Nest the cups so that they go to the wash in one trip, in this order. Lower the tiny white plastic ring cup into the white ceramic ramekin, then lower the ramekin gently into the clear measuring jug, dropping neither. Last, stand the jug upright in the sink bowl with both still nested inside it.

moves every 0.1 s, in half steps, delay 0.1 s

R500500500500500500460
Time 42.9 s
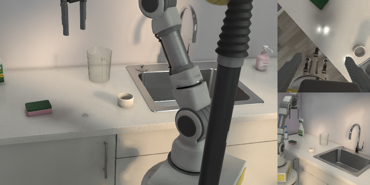C526 R449596556500600500550500586080e516555509

R502504508500500500460
R503510520502498502461
R509520544504498504500
R514530566506496508500
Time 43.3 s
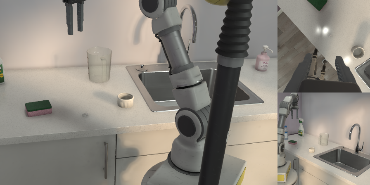C526 R449597560499600501550500587035e516555510

R517542591508494510500
R521548605510492512500
R521552611510492512500
R521552613510492512500
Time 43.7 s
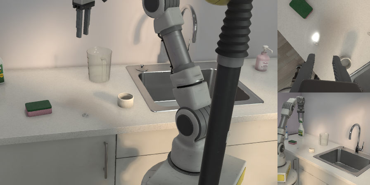C526 R453606579491599506546498589032e519556515

R521552613510492512500
R521550609510494512500
R523550613510494512500
R523552615510492512500
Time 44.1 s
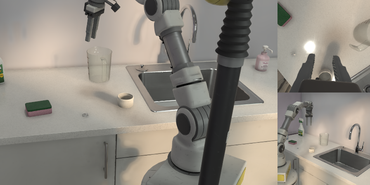C526 R458617603482598512541497591032e520562526

R519554611510492512500
R515558606512492512500
R509564596510494510500
R504568582508496508500
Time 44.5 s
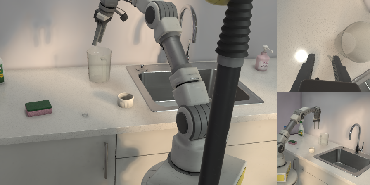C526 R462629626473595517536494593032e521573540

R496558554506496506500
R493542528504498504500
R494522512
R496510504
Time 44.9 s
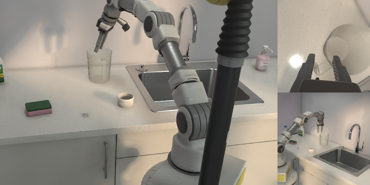C526 R461640636469593519534492594032e521583548

hold
hold
R498502500
R496508504
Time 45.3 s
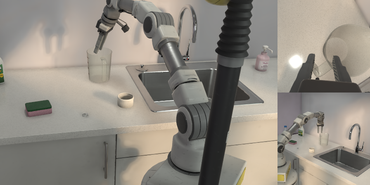C526 R461641636469593519535492594032e521583549

R490516508
R484532514
R479546517
R479556517
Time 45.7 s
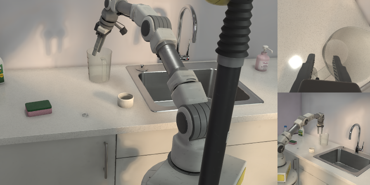C526 R458646638469593519534492594032e519587550

R482554513
R486542508
R490526506
R496510504
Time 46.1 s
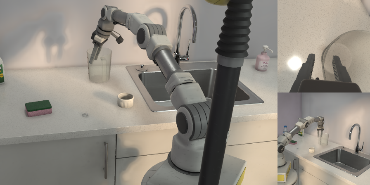C526 R455656641469593519535492594032e516595554

hold
R500500500
hold
R500500500500500500468
hold
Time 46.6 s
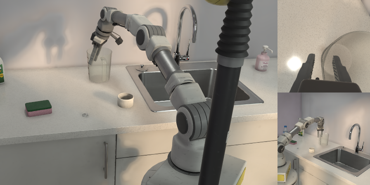C526 R454657641469593519535492594032e515596554

hold
hold
hold
hold
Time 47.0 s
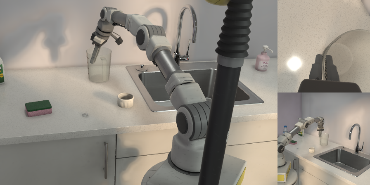C526 R454657641469593519535492594005e515596554

hold
R500490496
R500480490
R501474474
R503478452
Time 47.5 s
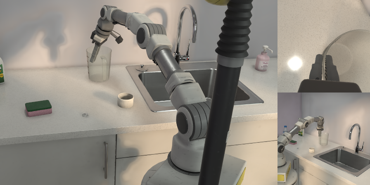C526 R454654640469593519535492594005e516595553

R506486424
R509496406
R509500396
R511500396
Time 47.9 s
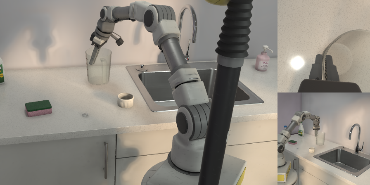C526 R456652623469593520535492593005e521576543

R509500400
R509502408
R506510428
R505518452
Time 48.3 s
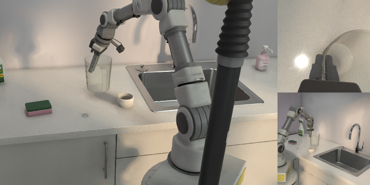C526 R457653603469593520535492593005e525562529

R503522476
R500518492
R500510500
hold
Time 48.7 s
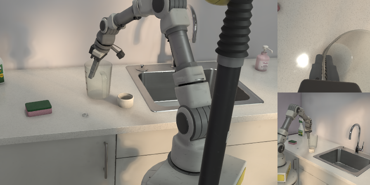C526 R458657598469593519534492594005e526560526

hold
hold
R500502502502500500527
hold
hold
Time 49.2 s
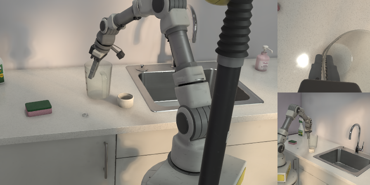C526 R458657599469593519534492594013e526560526

hold
R502498498
R504490496
R508476494
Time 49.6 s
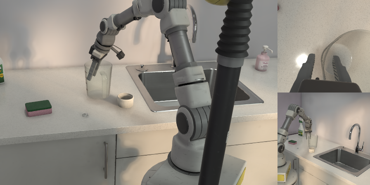C526 R458657599469593520534492594032e526560526

R516452490
R520438485
R519444473498494496500
R511466458496484490500
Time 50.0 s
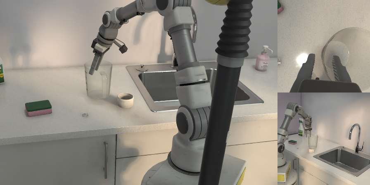C526 R461648596469593520535491593032e529556521

R496506442494474484500
R484540428495466478500
R476564419493460474500
R476574417493458474500
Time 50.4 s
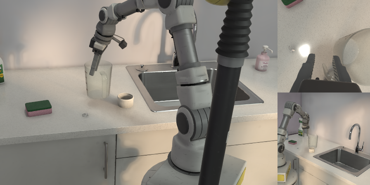C526 R461648585477596512517492598032e528554518

R478584423493460476500
R482590431493462476500
R485588450495470480500
R491582468496478486500e463534529
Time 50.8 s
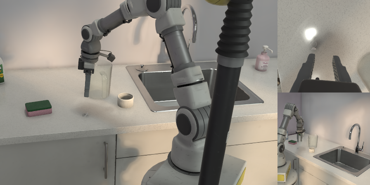C526 R456665569493600502486497599032e519559521

R496560486498486492500
R500536496
R500516498500498500500
hold
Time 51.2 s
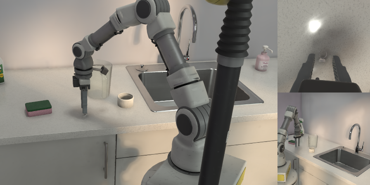C526 R455678564500600500475500597032e513565526

R500500500
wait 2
R500502500
R500506498
R502508498
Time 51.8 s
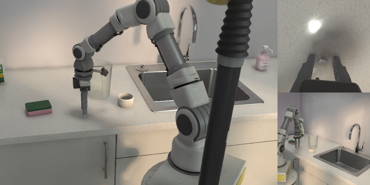C526 R455679564500600500475500597032e513565526

R502508498
R502508498
R500508498
R500508498
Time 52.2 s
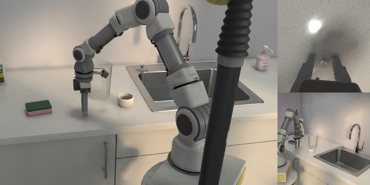C526 R455681563500600500475500597032e513565526

R500510500
R500512500
R500512500
R500510500
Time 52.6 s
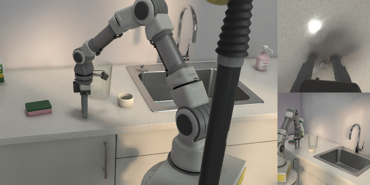C526 R455683563500600500475500597032e512566527

R500510500
R500500500
hold
hold
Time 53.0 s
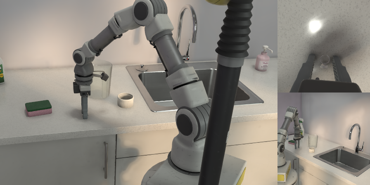C526 R455683563500600500475500597032e512567527

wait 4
R500498502
hold
R500498500
hold
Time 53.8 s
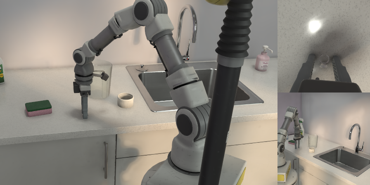C526 R455683563500600500475500597032e512567527

hold
R500500500500500500497
R500500500500500500496
hold
R500500500500500500497
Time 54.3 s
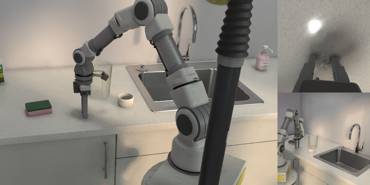C526 R455683563500600500475500597028e512566527

hold
R500500500500500500497
hold
R500500500500500500497
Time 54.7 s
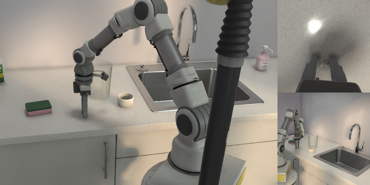C526 R455683563500600500475500597022e512566527

hold
R500500500500500500497
hold
hold
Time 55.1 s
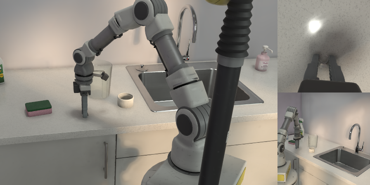C526 R455683563500600500475500597017e512566527

R500498500
R500488500500504500500
R502472502500508500500
R512456508500518500500
R524446517500528500500
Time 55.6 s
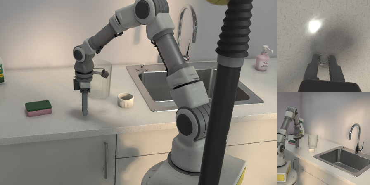C526 R456679564500600500479500598017e513565526

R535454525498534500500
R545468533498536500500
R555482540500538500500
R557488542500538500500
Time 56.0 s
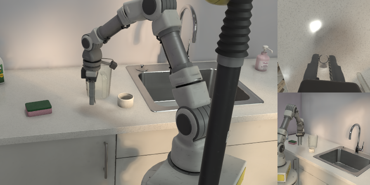C526 R464670570500600500504500600018e518561523

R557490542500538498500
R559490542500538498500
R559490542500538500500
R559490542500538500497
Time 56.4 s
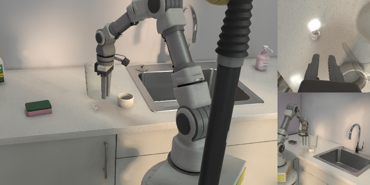C526 R476668578500600500531500595016e522559523

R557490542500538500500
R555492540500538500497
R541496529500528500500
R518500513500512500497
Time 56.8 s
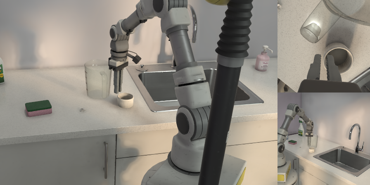C526 R487667586500600500554500584010e526559524

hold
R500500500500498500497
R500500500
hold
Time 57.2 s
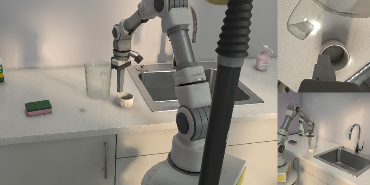C526 R489666588500600500558500581000e527559525

R498500500500504500532
R494500498500510500500
R486498494500518500500
R476498491500532500500
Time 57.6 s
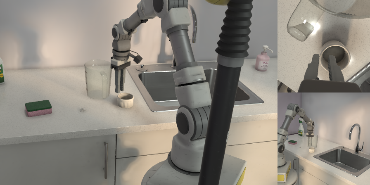C526 R488666587500600500562500579023e526559525

R468496487500544500500
R464496485500552500500
R460496485500556500500
R458496485500558500500
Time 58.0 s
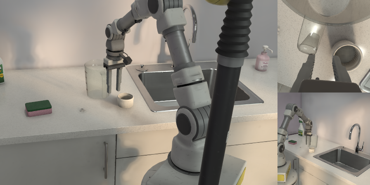C526 R482666585500600500584500554032e522559523

R458496485500558500500
R460496485500558500500
R458498485500558500500
R460498485500558500500
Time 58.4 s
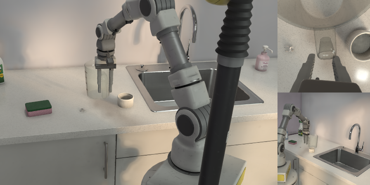C526 R473665581500600500599500514032e516560520

R460498485500558500500
R462500485500558500500
R462504485500558500500
R464506487500558500500
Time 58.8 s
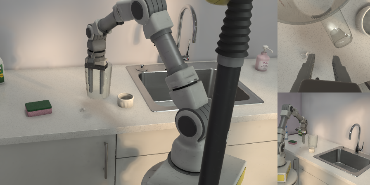C526 R464665578500600500596500472032e510561517

R464508487500558500500
R466512487500558500500
R468514489500558502500
R472520489500558500500
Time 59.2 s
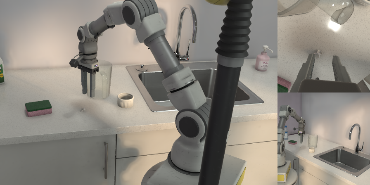C526 R457667575500600500575500434032e504564515

R478526491500554500500
R482532491500550500500
R490530496500542500500
R494524498500528500500
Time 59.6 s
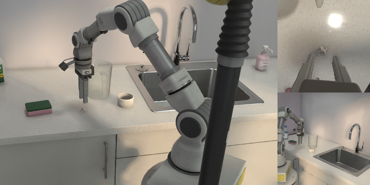C526 R453672574500600500545500411032e498568513

R498516500500516500500
hold
R500502500
hold
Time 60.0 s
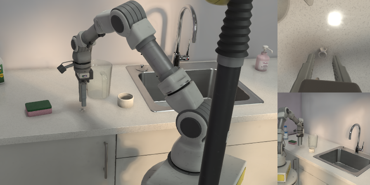C526 R452675574500600500535500406032e495570513

hold
R500502500
R500506500
R498510500
R498510502
R498510502
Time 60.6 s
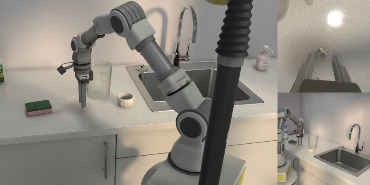C526 R452677573500600500536500407032e495570513

R500508500
R500508500
R498510500
R498510500
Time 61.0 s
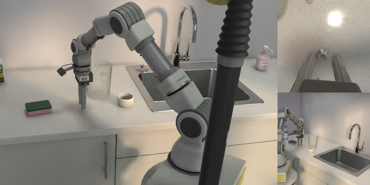C526 R452679574500600500536500407032e494571514

R498510500
R500510500
R500512500
R500512500
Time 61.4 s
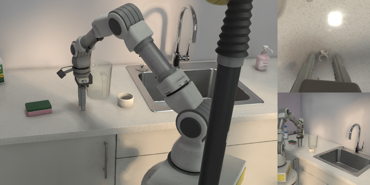C526 R452681574500600500536500407032e494572515

R500512500
R500510500
R500510500
R500510500
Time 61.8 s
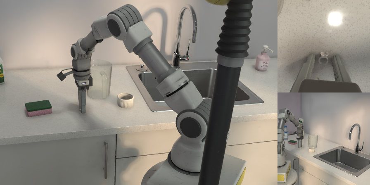C526 R452683574500600500536500407032e493573515

R500512500
R500500500
hold
hold
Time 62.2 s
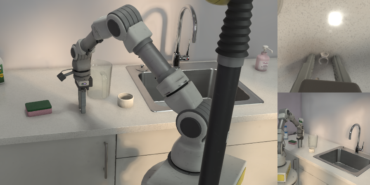C526 R451683574500600500536500407032e493573515

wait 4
R500498500
hold
R500498500
hold
hold
R500500500500500500497
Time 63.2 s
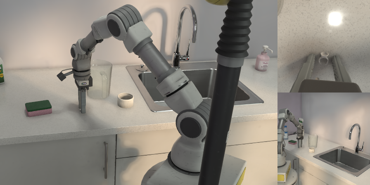C526 R452683574500600500536500407032e493573515

R500500500500500500496
hold
R500500500500500500497
hold
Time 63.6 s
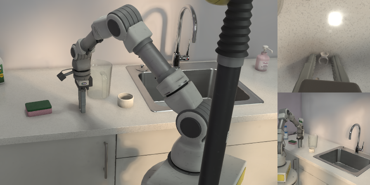C526 R452683574500600500536500407028e493573515

R500500500500500500497
hold
R500500500500500500497
hold
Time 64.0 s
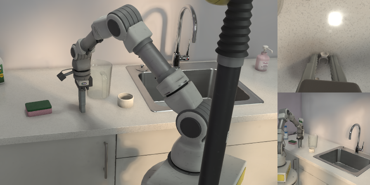C526 R452683574500600500536500407022e493573515

R500500500500500500497
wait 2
R500494500
R500480500500496500500
R508462498500488500500
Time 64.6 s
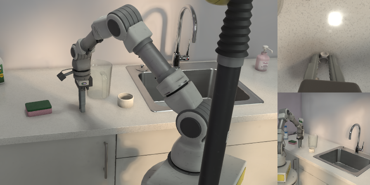C526 R452683574500600500536500407017e493573515

R520446497500478500500
R540446495500468500500
R558462494500464500500
R568478496500464500500
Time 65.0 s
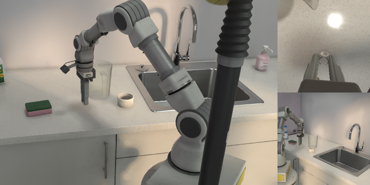C526 R456673573500600500549500413017e499567513

R572488502500464500500
R572490508500462500500
R568490514500462500500
R565490522500462498500
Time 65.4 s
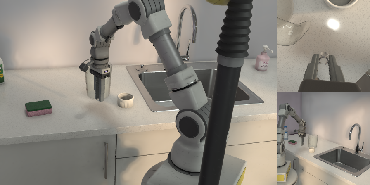C526 R471669573500600500571500430017e509559512

R561490530500462498500
R559490540500462500500
R557490548498462500500
R551494549498464500500
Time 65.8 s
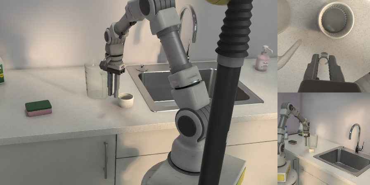C526 R484667579500600501588500452017e517557515

R545498549500466498500
R535506539502472500500
R521514525500482500500
R510514512500490500500
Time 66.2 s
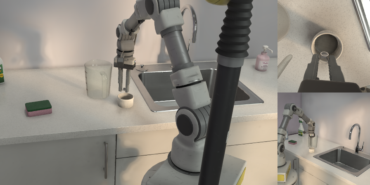C526 R494667589500600500597500475017e520559521

hold
hold
R500500500
hold
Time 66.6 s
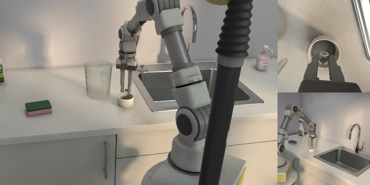C526 R495669591500600500598500479017e521560523

R500506500
R500518500
R500536502
R502552502
R502552502
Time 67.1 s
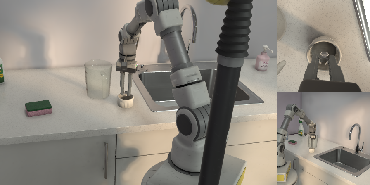C526 R495671591500600500598500479017e520561525

R500538502
R500520500
R500508500
R500502500
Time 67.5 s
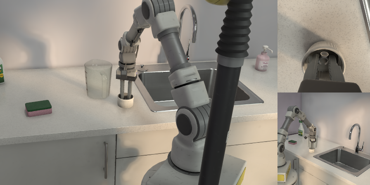C526 R495681591500600500598500479017e518564528

hold
hold
R500500500500500500507
hold
hold
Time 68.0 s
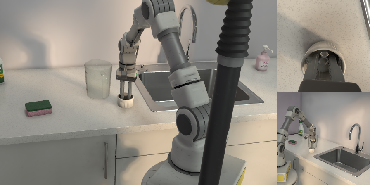C526 R495681591500600500598500479023e518564528

hold
R500496500
R500492500
R500488500
R500486500
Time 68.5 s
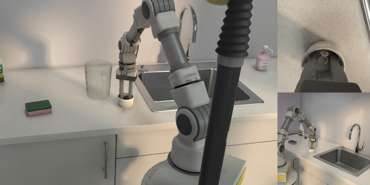C526 R495680591500600500598500479024e518564528

R500490500
R500494500
hold
R500500500
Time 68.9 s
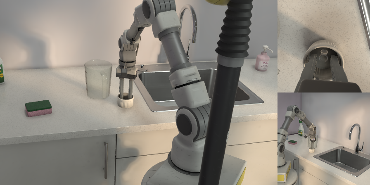C526 R495678591500600500598500479024e518563527

hold
R500500500500500500512
R500500500
hold
hold
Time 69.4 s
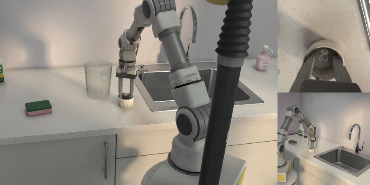C526 R495678591500600500598500479033e518563527

R500494500
R500482500
R498458502
R496432502
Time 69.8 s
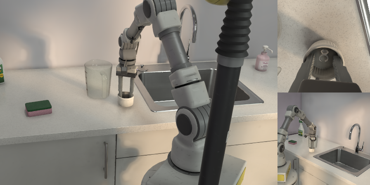C526 R495676591500600500598500479034e519563526

R492412504
R488400508500498500500
R482396511
R478396513
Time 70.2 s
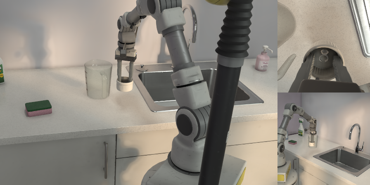C526 R493657593500600500598500480034e522558521

R467404521
R451416531500498500500
R433438542
R419462550500498500500
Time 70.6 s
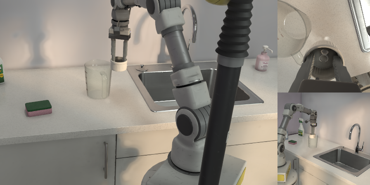C526 R485637598500600500598500481034e521558520

R416490552
R421508550500498500500
R437516540
R461520525
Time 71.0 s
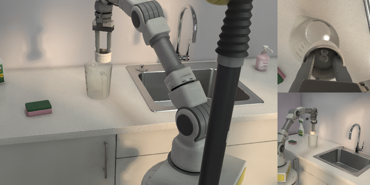C526 R468636608501600499598499482034e510572533

R482512511
R494506504
R498500502
hold
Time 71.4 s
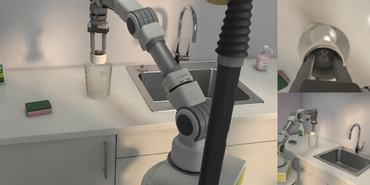C526 R464638611500600500598500482034e507579537

hold
R500512500
R500526500
R500548500
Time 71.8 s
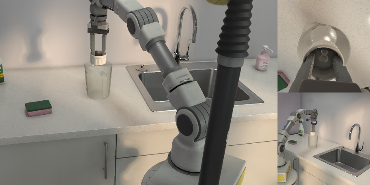C526 R464640611500600500598500482034e507579537

R502566500
R502578502
R500580502
R500582500
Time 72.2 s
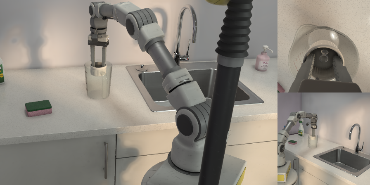C526 R464654611500600500598500482034e506580537

R500580500
R500576500
R500566500
R500546500
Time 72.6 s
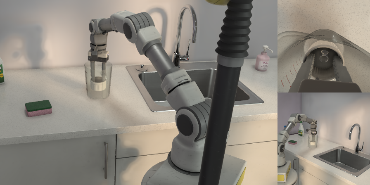C526 R464671611500600500598500482034e504583539

R502528500
R502514500
R502510500
hold
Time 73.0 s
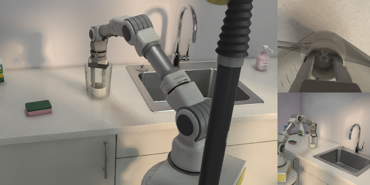C526 R464677611500600500598500482034e503586540

hold
R500502500500500500490
R500502500500500500490
R500502500500500500490
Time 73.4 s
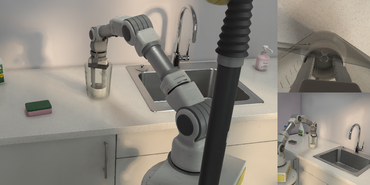C526 R464677611500600500598500482026e503586540

R500500500500500500504
hold
hold
R500496500
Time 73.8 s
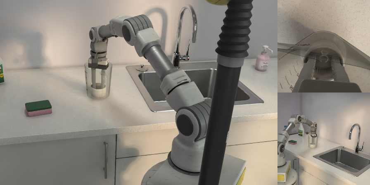C526 R464678611500600500598500482028e503586540

R500486500
R500470500
R500442500
R500416500
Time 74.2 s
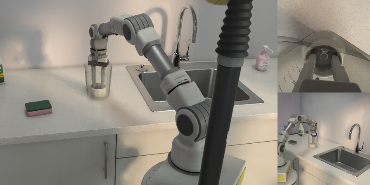C526 R464673611500600500598500482028e503585540

R500400500500500502500
R502394500502500504500
R510398498502500506500
R524412495500500506500
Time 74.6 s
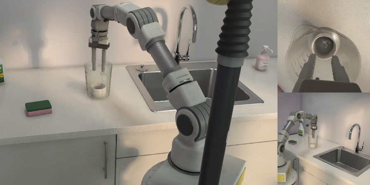C526 R465652611498600501598502482028e507579537

R548444491500500508500
R564478488500500506500
R558496490500500504500
R538504493500500502500
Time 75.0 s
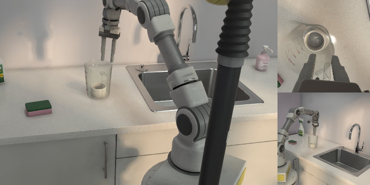C526 R475642609493600501598507482028e514569532

R518506497
R506502498
R500502500500500500500
hold
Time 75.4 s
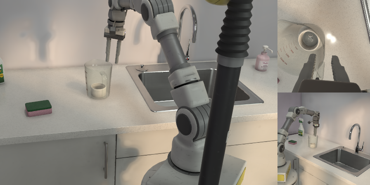C526 R479642608492600501598508482028e517566530

R500502500
R498512500
R498528500
R498550500
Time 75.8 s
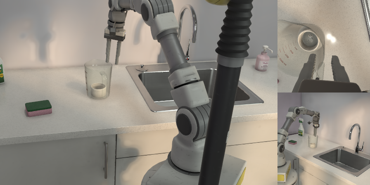C526 R479644608492600501598508482028e517566530

R496562500
R496556500
R498538500
R500518500
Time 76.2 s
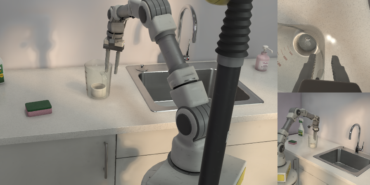C526 R478656608492600501598508482028e516568532

hold
hold
R500500500500500500472
hold
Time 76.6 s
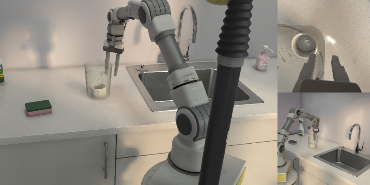C526 R478657608492600501598508482028e516569533

hold
hold
R500496500
R502486500
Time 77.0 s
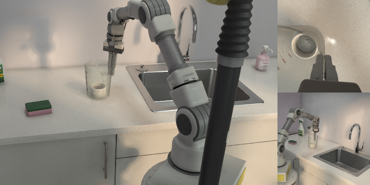C526 R478657608492600501598508482002e515569533

R506472502
R524460507
R546456511
R574468518
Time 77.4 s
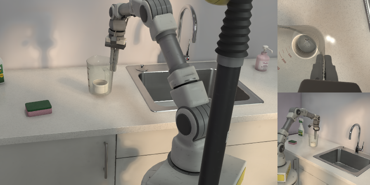C526 R481651609493600501598507482002e517568532

R593484523
R603498527500500502500
R607498527
R607500527
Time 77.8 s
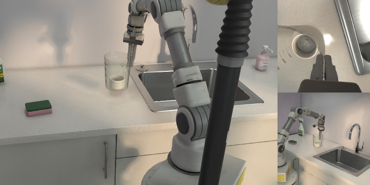C526 R501649614492600501598508482002e525565533

R607498527
R607500527
R605498525
R605498525
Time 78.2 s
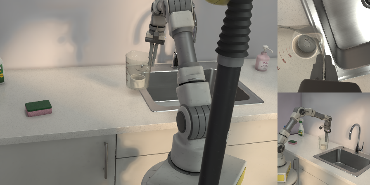C526 R524649620492600501598508482002e534565536

R605498527502500500500
R605504527
R603512525
R587534521
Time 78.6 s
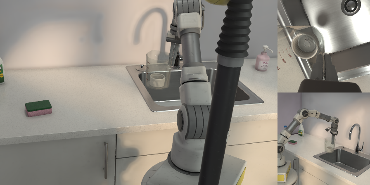C526 R547649625492600502598508482002e543567540

R568558516
R540580511
R518590505
R506598500
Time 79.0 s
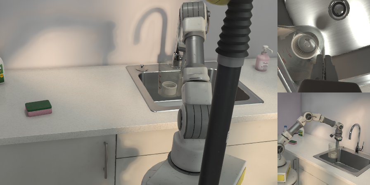C526 R559663629492600502598508482002e549573547

R502596500
R498596500
R498592500
R500584498
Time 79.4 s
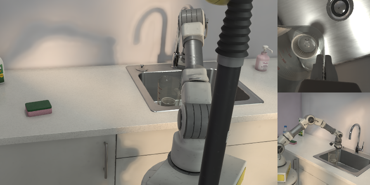C526 R559684629492600502598508482002e549580552

R500568500
R500546500
R500526500
R500514500
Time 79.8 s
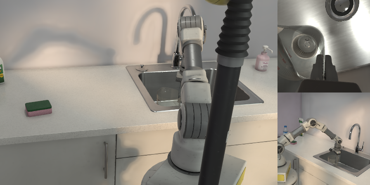C526 R559697629493600502598508482002e550587557

R498512500
R500506500
R500500500
hold
hold
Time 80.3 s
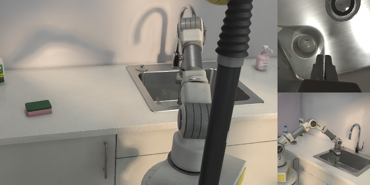C526 R559700629492600502598508482002e550589558

R500500500500500500540
R500500500500500500540
R500500500500500500539
hold
hold
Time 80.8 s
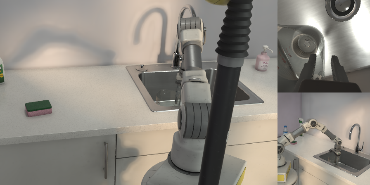C526 R559700629492600502598508482034e550589558

hold
R500494500
R502484500
R504464498
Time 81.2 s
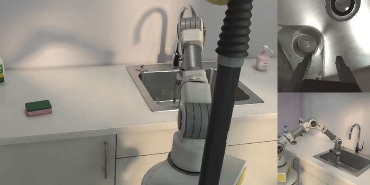C526 R559699629492600502598508482044e550589558

R504440498
R504416498
R506404494
R504400488
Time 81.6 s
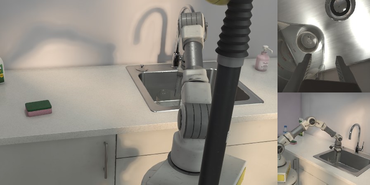C526 R560687628492600502598508482044e550582554

R501400482
R499404478
R499412476
R499432480
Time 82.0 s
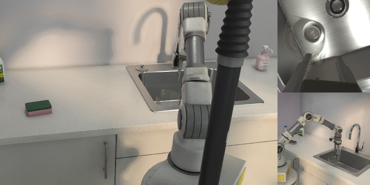C526 R561666625492600502598508482044e549572546

R498456488
R500476494
hold
R500498500
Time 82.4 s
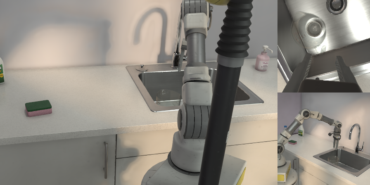C526 R560655622492600502598508482044e549567541

hold
hold
hold
hold
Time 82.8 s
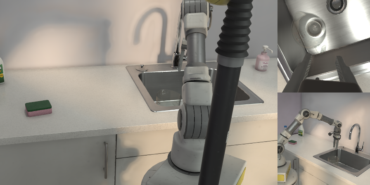C526 R560655622492600502598508482044e549567541

hold
hold
hold
hold
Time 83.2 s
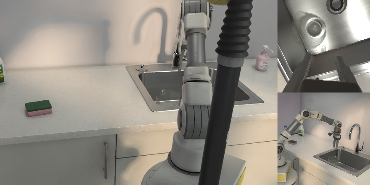C526 R560655622492600502598508482044e549567541

done
